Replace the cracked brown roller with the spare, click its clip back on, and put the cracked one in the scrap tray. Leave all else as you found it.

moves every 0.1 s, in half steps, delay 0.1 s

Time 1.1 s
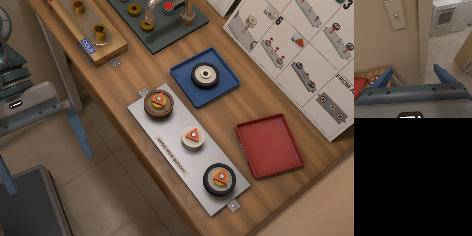C565 R461645289541551425411504454110e366588290

hold
R504502504500496500500
R509508513500490502495
R516514521500480504500
R524520530500472504496
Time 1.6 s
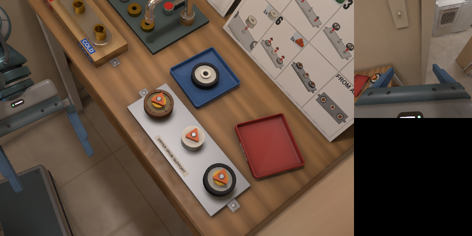C565 R463647291546552428415502447105e366588290

R527524536500466504500
R531526541502464504496
R531526541502464504500
R529524541500462504497
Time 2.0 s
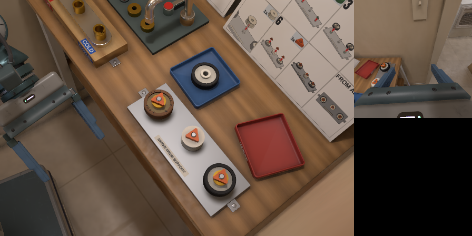C565 R470653300563554443433500426094e365588289

R527526542499462506500
R529526543501462506496
R528526543502464504500
R527526540502464504496
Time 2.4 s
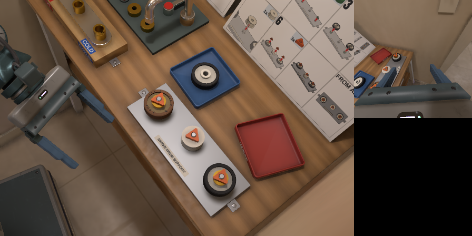C565 R476658309573556462455498411086e366588289

R527526542500464504500
R527526542499462506497
R527526542499462506500
R527526542502464504496
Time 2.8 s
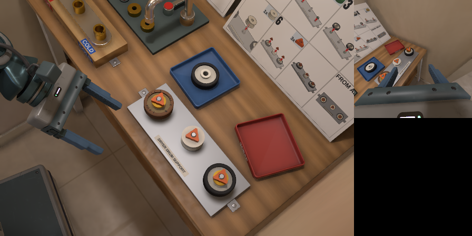C565 R481663317578559480478497403083e368588290

R527526542502464504500
R525526542502464504496
R523526542500462504500
R523526542499462506497
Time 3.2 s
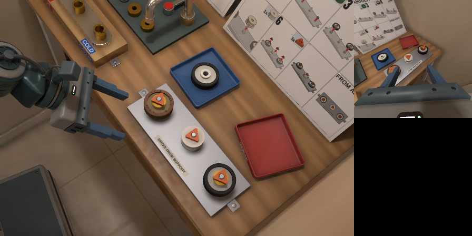C565 R487669327579562504508496400072e373587292

R523526542501464506500
R523524542502464504496
R521526542500464504500
R521528540499464506497
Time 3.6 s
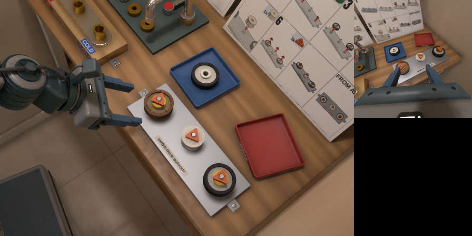C565 R491674335574564521530497405068e380587296

R523530542502464504500
R525532542502466504497
R530538543502470502500
R531548541500472504500
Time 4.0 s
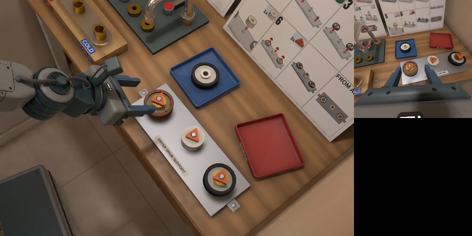C565 R496681344564566539552499415062e392589302

R529548535500480502500
R524540524500490500500
R515524513
R505510506
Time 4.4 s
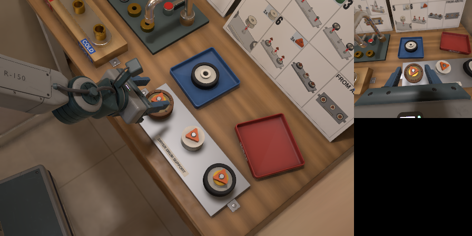C565 R502690350560567544560499420062e403592308

hold
hold
hold
R512520503500500502484
R519540508
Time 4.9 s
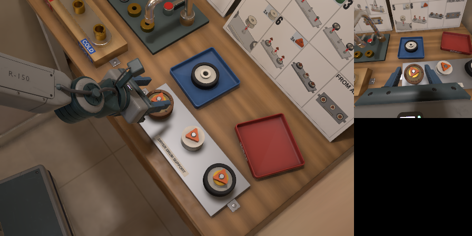C565 R502690350560567544560499420061e404593309

R517546508
R506534503
R500518500
R500508500
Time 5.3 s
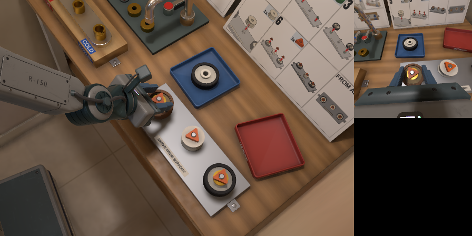C565 R504698351559567544560500420046e410596313

hold
R500500498500500500460
R500500500500500500460
R500500500500500500462
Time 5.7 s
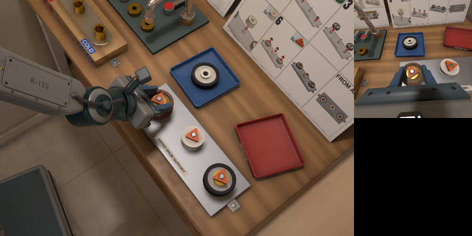C565 R505699351559567544560500420028e410596313

hold
hold
hold
R500490500
R500482500
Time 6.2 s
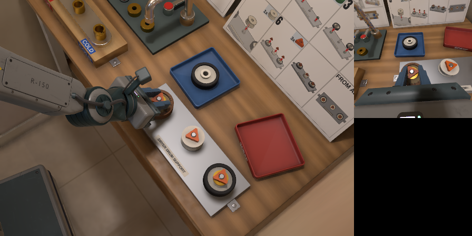C565 R505698351559568544560500420028e410596313

R500472498
R501474494
R504476482
R507480460
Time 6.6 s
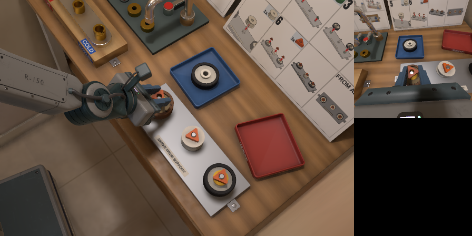C565 R505693348559567544560500420028e407594310

R512494431
R516514411
R515542419
R511564443
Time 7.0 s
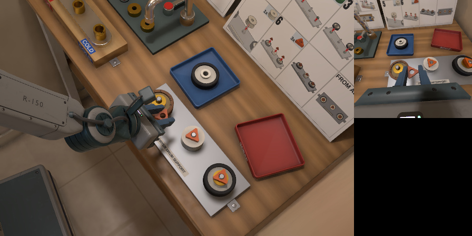C565 R508697332559567545560500420028e410595306

R506570472
R501562490
R498546498500502500500
R500530500
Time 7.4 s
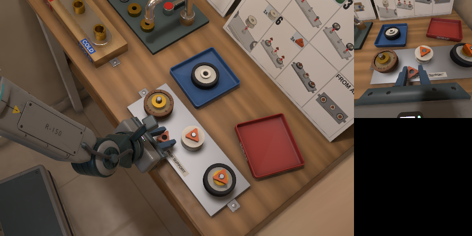C565 R508708330559567544560500420028e420600308

hold
hold
hold
R500500502500500500515
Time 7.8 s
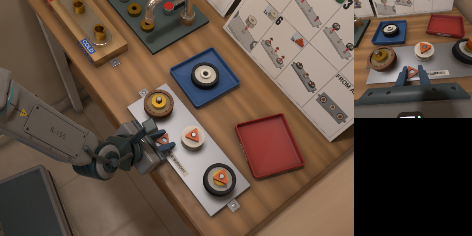C565 R508710330559567544559500420028e421600309

R500500500500500500514
hold
hold
R500490500500500500506
R500470500
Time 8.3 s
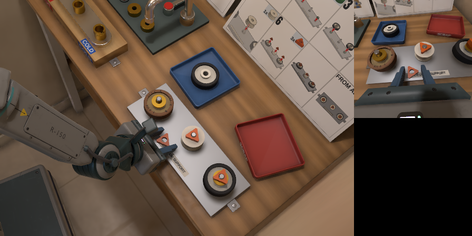C565 R508709330559567544559500420048e421600309

R498444504500500500514
R497422508500502500500
R496424528500508500516
R491448561500520498500
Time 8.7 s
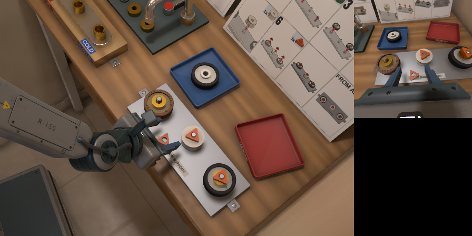C565 R508697331560567543558500419075e410594306

R487478585500526498513
R485502585500526500500
R486520569500522502500
R490540543500514502500
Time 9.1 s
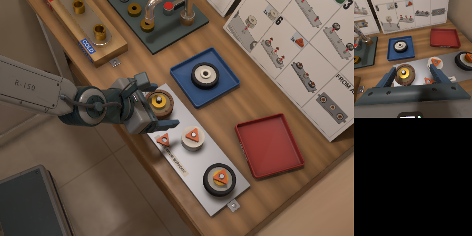C565 R505695349567567531542500409091e404594315

R496552520
R500552502
R500540498500500498504
R500520500
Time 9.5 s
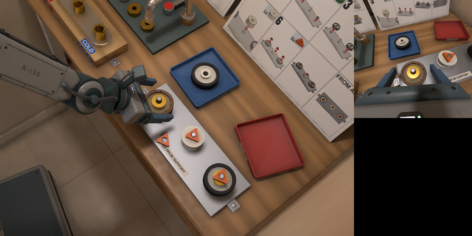C565 R504705351568567530540500408095e408598326

R500508500500500500497
hold
R500500500500500500460
R500498500500500500460
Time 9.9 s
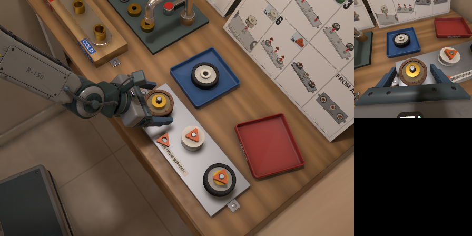C565 R504706351568567530540500408077e408599327

R500498500500500500460
R500500500500500500490
R500500500500500500490
R500500500500500500490
hold
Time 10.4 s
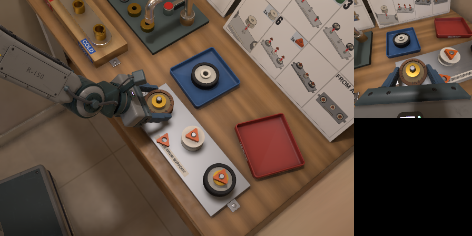C565 R505706351568567529540500408071e408599327

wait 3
R500478500
R500456498
R500438498
R500436504
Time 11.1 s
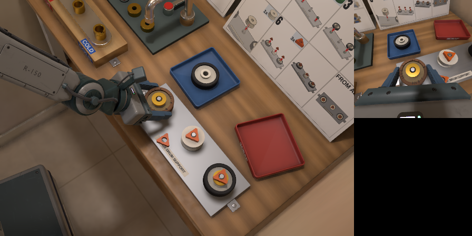C565 R504698351568567529540500408071e405596321

R491444533500492500500
R480462567500484500500
R474484594500480500500
R469502606502476500500
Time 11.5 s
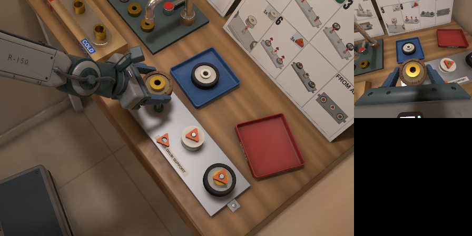C565 R501690363565567535548500412071e402593316

R470522598502478500500
R475538578500482500500
R484550551500488500500e518522550
R494552524e518522544
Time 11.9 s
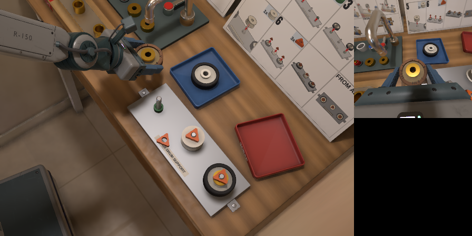C565 R496696379560567543559500419071e405597325

R500548502500498498500
R498538500
R498522500
hold
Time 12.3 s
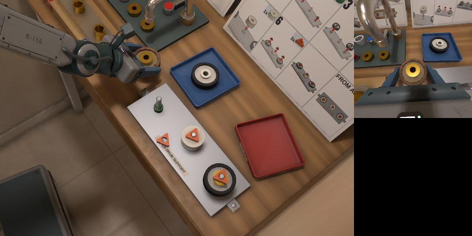C565 R496705380560567544560500420071e407601332

hold
hold
hold
R500516498
R500530500
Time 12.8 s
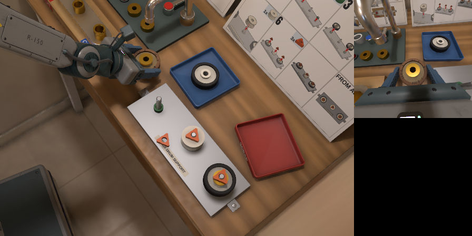C565 R496706380560567544560500420071e407601333

R500536500
R500526500
R500514498
hold
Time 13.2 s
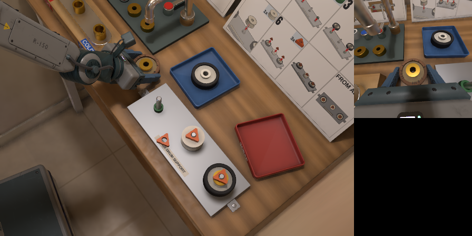C565 R496712380560567544560500420071e409604337

hold
R500502500500500500514
R500502500500500500513
hold
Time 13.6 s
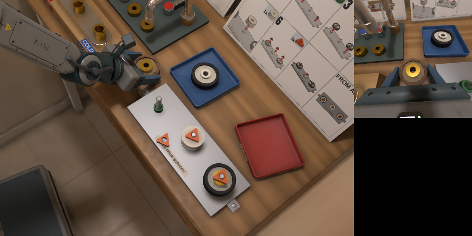C565 R496712380560567544560500420084e409604337

hold
R500490500
R500472500
R504450498
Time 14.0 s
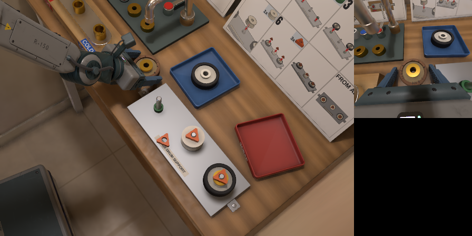C565 R496710380560567544560500420084e408603335

R512430497500502502500
R535434493500506502503
R569456488500512502500
R594484486500516502503
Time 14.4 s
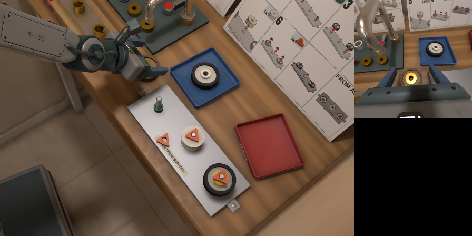C565 R506697379561568541555500416090e410599326

R602496483498518502500
R596502480498516502500
R590508482500512502500
R575514486500508500500
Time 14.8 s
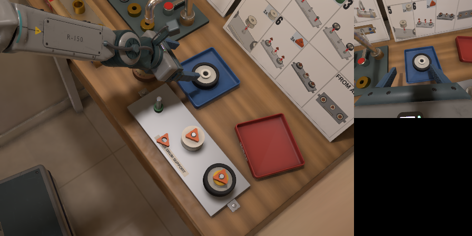C565 R526699375564569533546500411090e425605321

R553514490
R528510498500500500505
hold
R502502498502500500497
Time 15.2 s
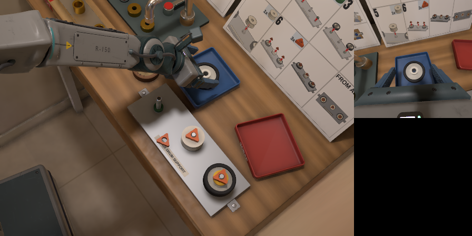C565 R531701374564569533545500411095e431610319

hold
hold
hold
hold
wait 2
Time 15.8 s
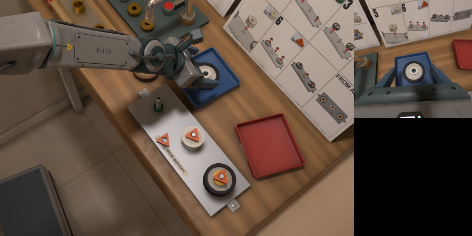C565 R531701374564569533545501411092e431610319

R510518505498500500496
R519536510
R517552509
R506548503
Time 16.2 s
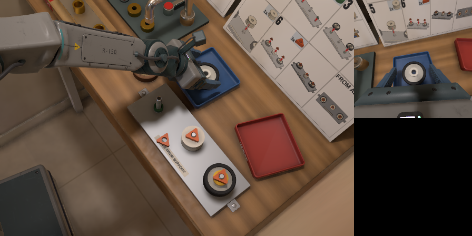C565 R534708376564570532545500411088e434614324

R500530500
hold
R500500498
R498498498500500500460
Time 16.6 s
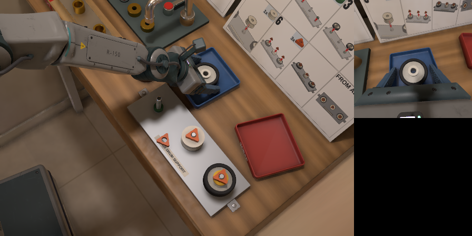C565 R534711376564569532545500411088e434615327

R500500500500500500460
R500500500500500500460
R500500500500500500490
R500500500500500500490
R500500500500500500490
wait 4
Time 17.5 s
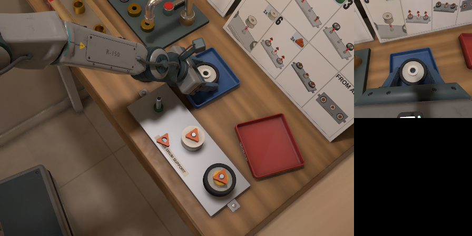C565 R534711376564569532545500411070e434615327

R500482500
R500462500
R500434498
R498420496
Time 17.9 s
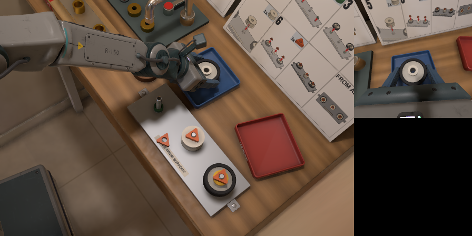C565 R534704376564569532545500411070e434612321

R485414487502502500500e475462446
R468424473
R445450459500502500500
R432478444498504500500
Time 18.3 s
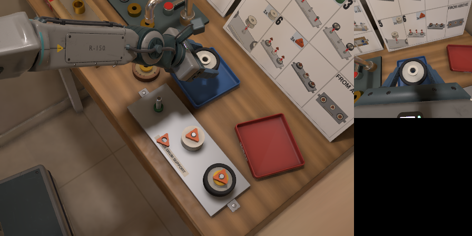C565 R528689370565569532544500410070e426603311

R423496437500504500500
R421500437500504500500
R425504437
R430506444498504502500
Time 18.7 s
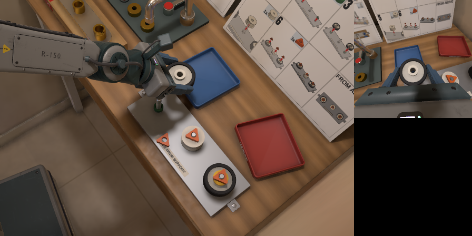C565 R512688357566569530542500409070e409595310

R449514460
R472518478500502500500
R491516491
hold
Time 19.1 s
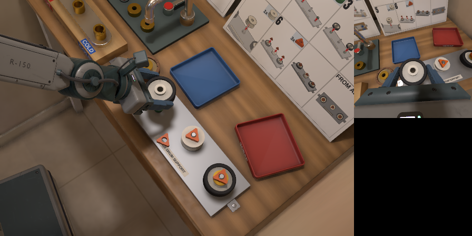C565 R504691351566569529540500408070e403593313

hold
hold
hold
R498510498
R498520498498500502500
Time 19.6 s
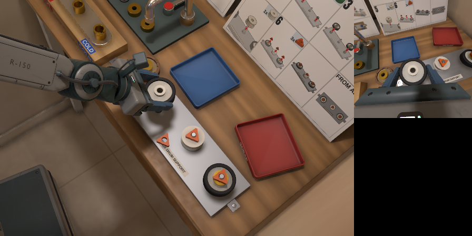C565 R504691351566569529540500408070e403593314

R498524500
R500526500
R498540500
R500554498
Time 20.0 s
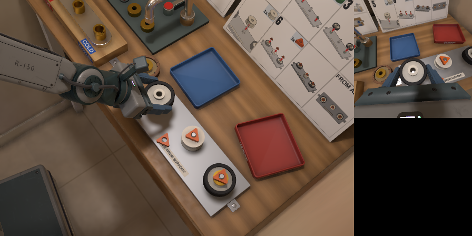C565 R504698351566570529540500408070e405595319

R500546498
R498530498
R498514500
hold
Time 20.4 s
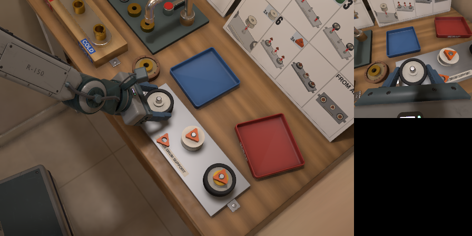C565 R504705351566570529540499408070e408598325

hold
R500500498500500500516
hold
hold
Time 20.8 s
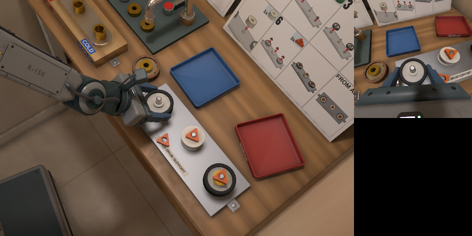C565 R504706351566570528540499408086e408599326

hold
R500496502
R500478502
R498458504500500500494
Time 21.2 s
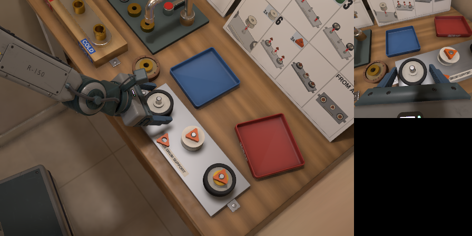C565 R504704351566570528540499408086e407598324

R493442517500496500500
R484440543502490498481
R474462574502482498500
R465492599502476496488
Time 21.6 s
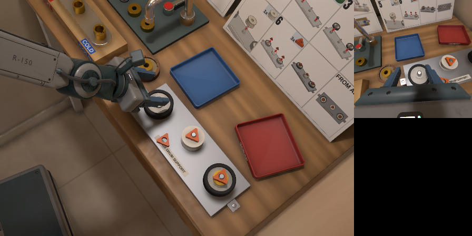C565 R501693359564569534546500411065e402594317

R463514603502476496500
R466526591502480496500
R479534558502486498500
R489536529
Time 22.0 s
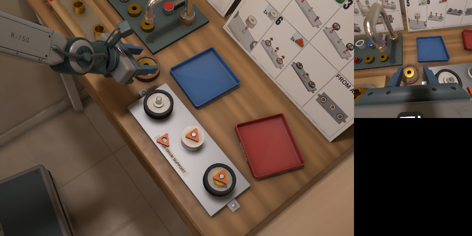C565 R494698378560567543559500419053e402597327

R497524508e511510515
R498508502500498500503
hold
hold
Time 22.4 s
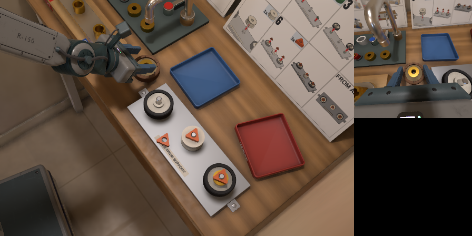C565 R494701379560567544560500420056e404598328

R500500500500500500496
hold
hold
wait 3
R506514504502500500494
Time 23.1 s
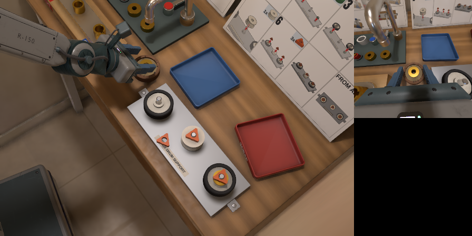C565 R494701379560567544560500420052e404598328

R511528507
R509532507
R504522502
R500512500
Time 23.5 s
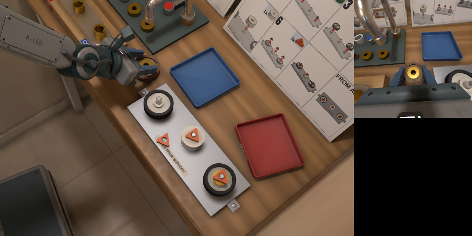C565 R496706380560567545560500420046e407601333

hold
hold
R500498500500500500460
R500498500500500500460
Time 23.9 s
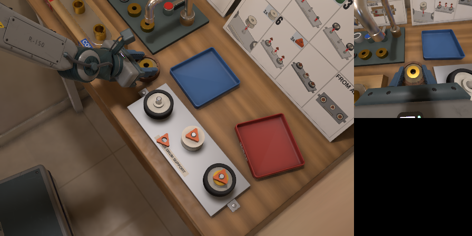C565 R496707380560566545560500420035e407601334

R500500500500500500465
hold
hold
hold
R500478500
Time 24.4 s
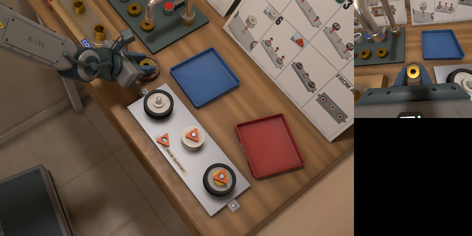C565 R496707380560566545560500420033e407601334

R500454498
R503428486500504500500
R509420471500508500500
R517442437500514500500
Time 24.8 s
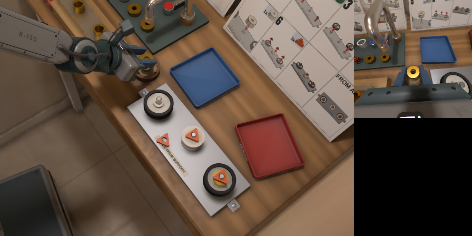C565 R496694377561566543558500418033e403596323

R528474406500520500500
R533496394500524500500
R531502398500524500500
R521510423498518500500
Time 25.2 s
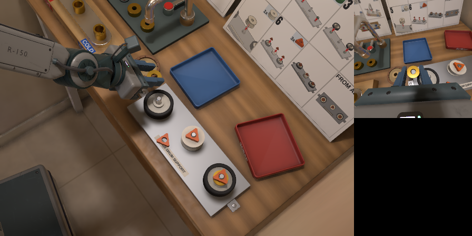C565 R503691355567566532542501409033e401594317

R514518453498512500500
R508514481
R502506494
hold
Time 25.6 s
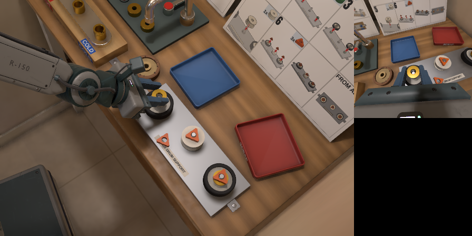C565 R504694351569567529539500408033e402594318

hold
hold
hold
R500506500
R500514502
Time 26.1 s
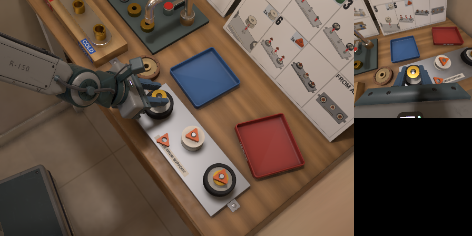C565 R504695351568567529539500408033e402594319

R500522502
R500522502
R500522500
R500522500
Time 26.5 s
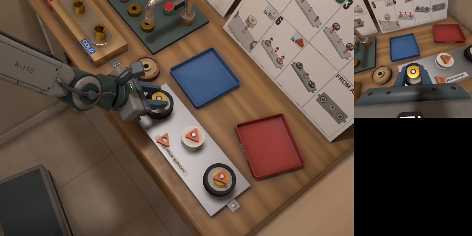C565 R504699351569567529539500408033e404596323

R498514500
hold
hold
R500500500500500500515
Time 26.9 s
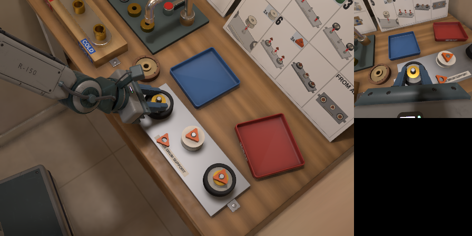C565 R504701351569567529539500408033e405597325

R500500500500500500513
hold
hold
R500490500
R500472500
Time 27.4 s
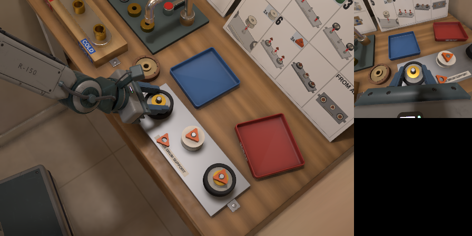C565 R504700351569567529539500408046e405597324

R503462486500496500500
R508466458500488500500
R512478431500480500500
R513494413500474502500
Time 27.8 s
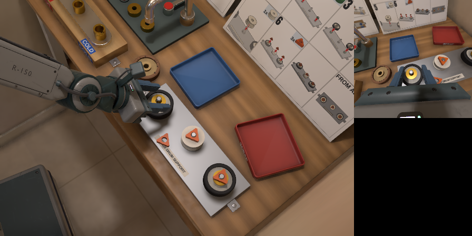C565 R505694346567566533545499410046e404593312

R509514416500474502500
R506540434500480502500
R504550458500486502500
R504548480
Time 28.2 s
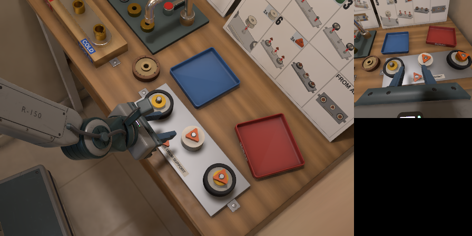C565 R507698330560567543558500419046e412596306

R503534492
R500516500
hold
hold
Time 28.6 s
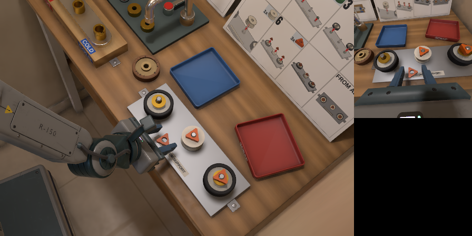C565 R507704329559567544560500420046e416597307

hold
hold
R504512504500500500503
R507526509
R507532507
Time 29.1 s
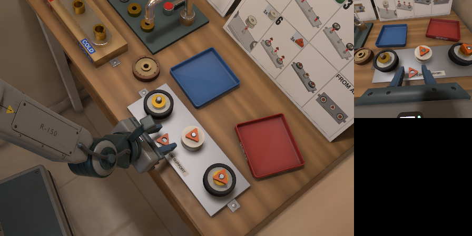C565 R508708330559567544560500420046e418599308

R502526502
R500514500500502500495
hold
R500500500500500500500
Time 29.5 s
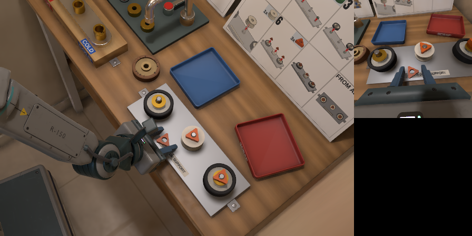C565 R508710330560568544559500419044e421600309

R500498500500498500460
R500500500500500500460
R500500500500500500490
R500500500500500500490
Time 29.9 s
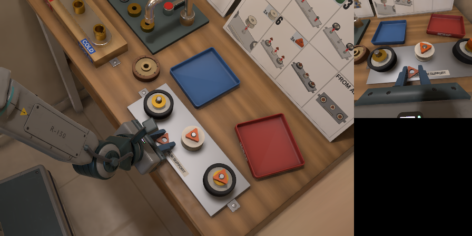C565 R508710330559568544559500419028e421600309

R500500500500500500490
hold
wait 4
R500482500
R500460500
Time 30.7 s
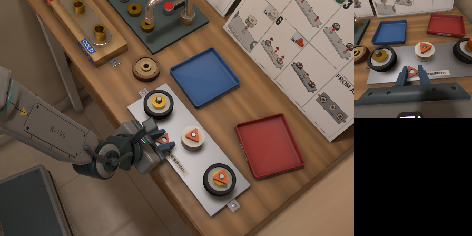C565 R508709330559568544559500419028e420600309

R500434500
R499422506
R493428534
R487448563
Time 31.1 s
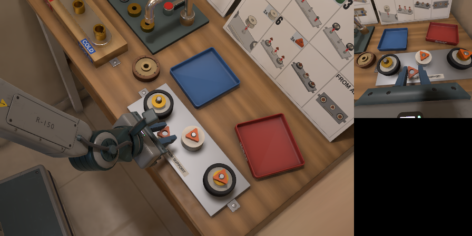C565 R508696331559567544559500419028e410594305

R485474585
R485496585
R489512563
R493518538500498500500
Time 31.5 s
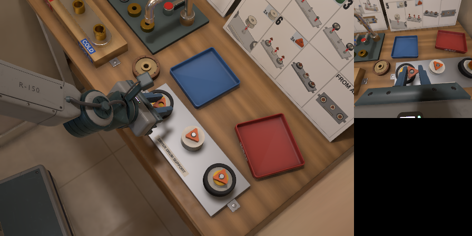C565 R505692348559568544559500419028e407594309

R497514516
hold
hold
hold
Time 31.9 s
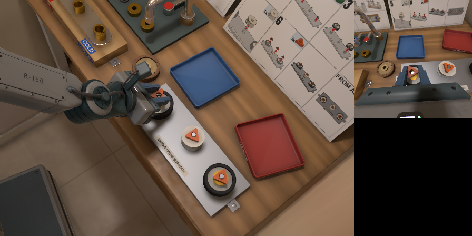C565 R504694351559568544560500420028e408594310

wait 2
R502502498
R502508496
R502514498
R500520500
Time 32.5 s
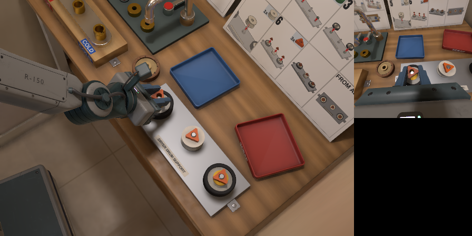C565 R505696351559568544560500420028e409595311

R500522500
R500522498
R500514498
hold
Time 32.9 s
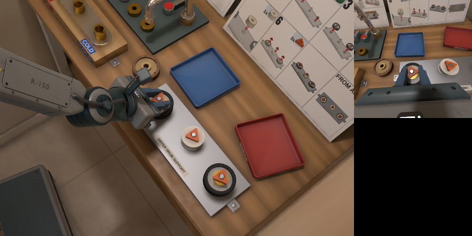C565 R505699351559567545560500420028e411596313

hold
R500502498
R500498498
R500496498
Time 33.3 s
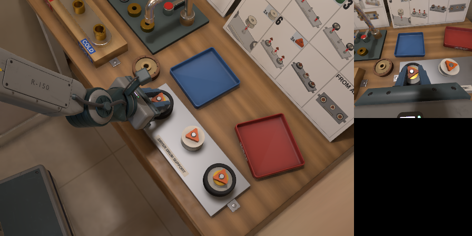C565 R505699351559567545560500420028e410596312

hold
hold
R500496498500500498518
hold
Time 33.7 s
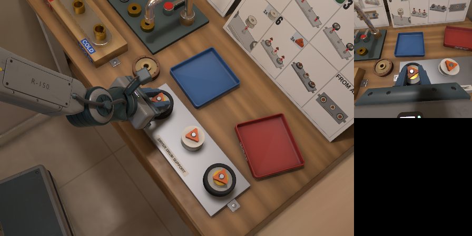C565 R505699351559567544560500420033e410596312

hold
hold
R500498502
R498480502
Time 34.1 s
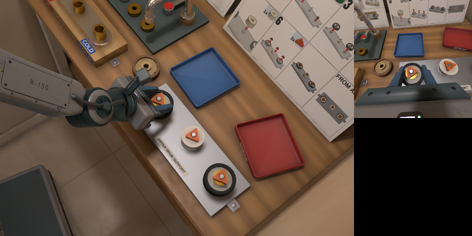C565 R505698351559567544560500420046e410596312

R495464510500500500518
R484466543
R471484580502500498521
R463496603
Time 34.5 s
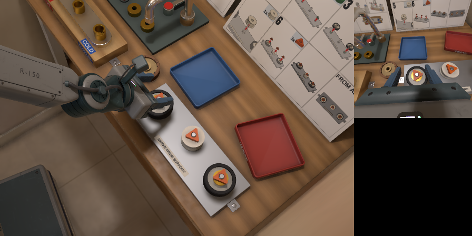C565 R500692362560566545560500420081e405594312

R461502601502500496511
R468516588
R474534568
R487542537
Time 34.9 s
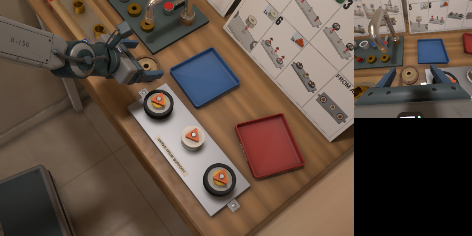C565 R495696378561565545560500420092e402596324

R497538512502500498500
R500524498
hold
R500500500500500500500
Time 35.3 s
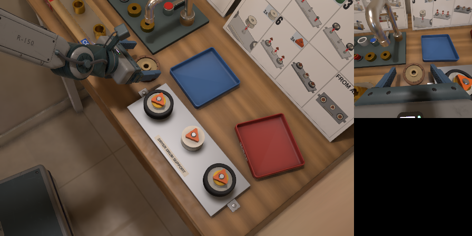C565 R494701379561564546560500420092e403599330

hold
hold
hold
R506518504500500500496
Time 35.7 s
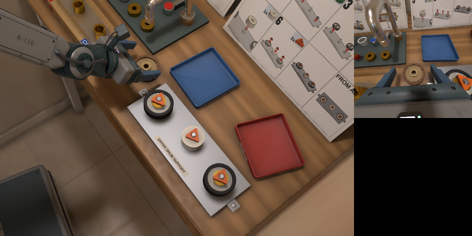C565 R494701379561564546560500420091e403599330

R511540509
R511554509
R504550502
R500530498
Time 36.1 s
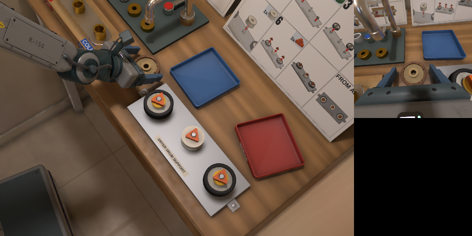C565 R496710380561565546560500420088e408604338

hold
hold
R500500500500500500460
R500500500500500500460
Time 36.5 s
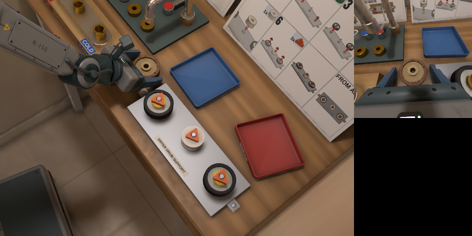C565 R496712380561564546560500420088e408605339

R500500500500500500460
R500500500500500500490
R500500500500500500490
R500500500500500500490
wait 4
R500480500
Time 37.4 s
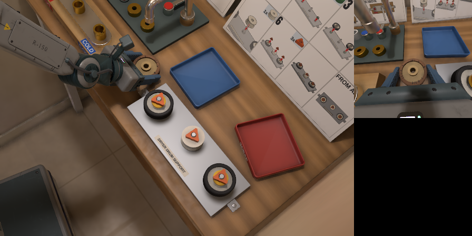C565 R496712380561564546560500420071e408605339

R500456500
R504428496
R513416491500502500500
R541432471500508500500
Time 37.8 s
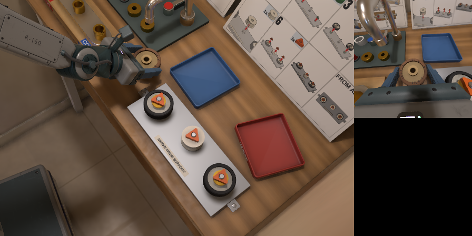C565 R497699380561565545559500420071e404599329

R570462452500514500500
R589488439500516500500
R594498436500516500500
R594500434500516500500
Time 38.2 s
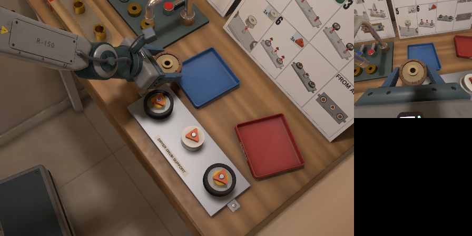C565 R514695368566565538550500414071e413599323

R594500436500516500500
R592500436500516500500
R592500436500518498500
R592500434500518498500
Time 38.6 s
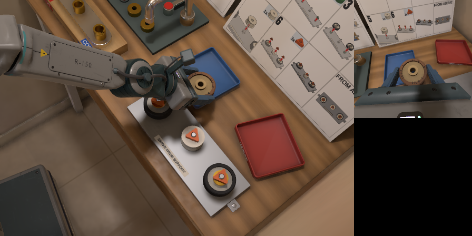C565 R536695353571565529538500408071e425604315

R592500436500516500500
R594498432502516500500
R594498432502518498500e561544441
R592500438500516498500e556548459
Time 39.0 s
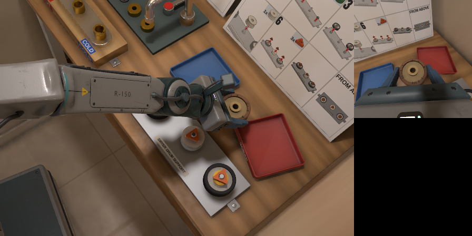C565 R553695341573565521528500404071e439613301

R587502439500516498500e553552466
R579518442500514500500e548554476
R564532455500512500500e543552490
R538540473
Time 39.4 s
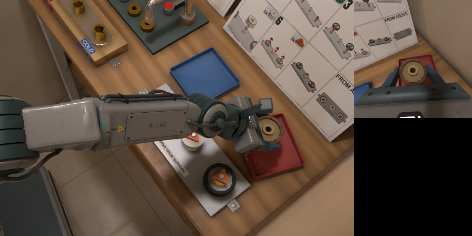C565 R569699330575565514518500402071e450624295

R517538487
R504522498
hold
R498500500
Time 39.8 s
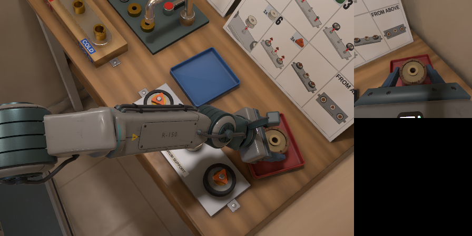C565 R572704328575565513517500401071e453627296

R498500500500502500500
hold
hold
hold
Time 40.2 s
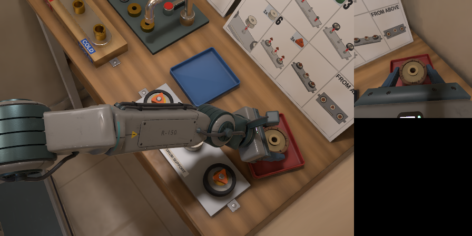C565 R572704328575565512516500401071e453627297

hold
hold
R500516500
R500532502
R500536502
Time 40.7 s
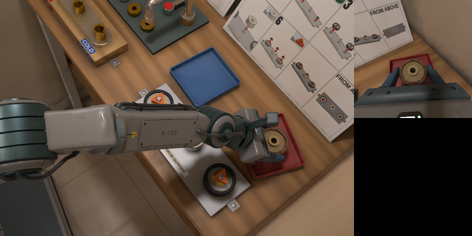C565 R572707328575565512516500401071e453628298

R500526502
R498514500
hold
R500500500
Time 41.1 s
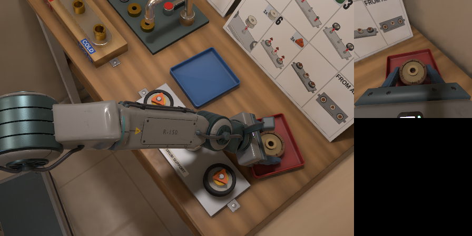C565 R571711328575565512516500401071e454629301

hold
R500500498500500500514
R500500500500500500513
hold
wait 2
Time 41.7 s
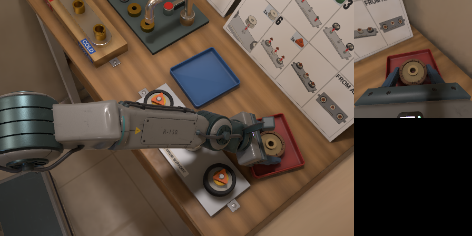C565 R572711328575565512516500401071e454630301

hold
hold
hold
R500496500
R500476500
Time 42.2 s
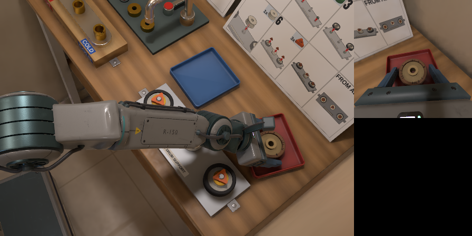C565 R572711328575565512516500401084e454630301

R496450498
R484422497
R466406495
R443406491
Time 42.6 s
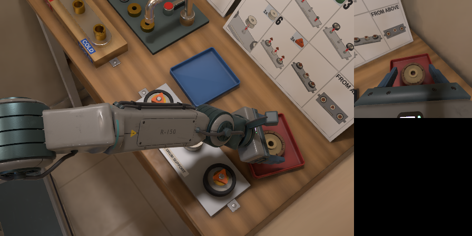C565 R570699328575565512516500401084e449622295

R425418488
R433440490
R454460494
R478484496
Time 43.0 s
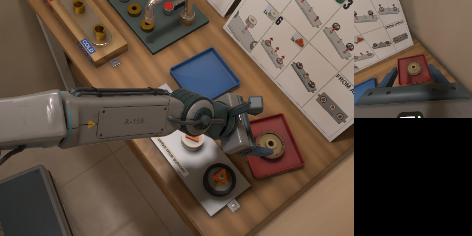C565 R556684326575564512516500401084e436609292

R492496497
hold
hold
hold
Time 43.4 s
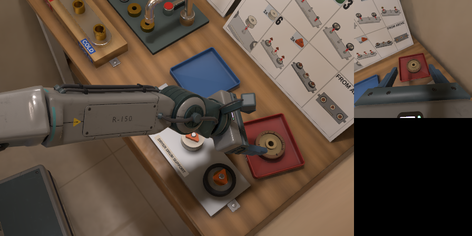C565 R554682325575565512516500401084e435608291

hold
hold
hold
hold
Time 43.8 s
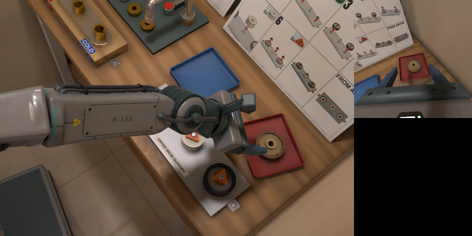C565 R554682325575565512516500401084e435608291

hold
hold
hold
hold
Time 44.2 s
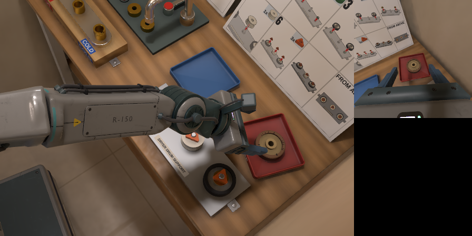C565 R554682325575565512516500401084e435608291

done
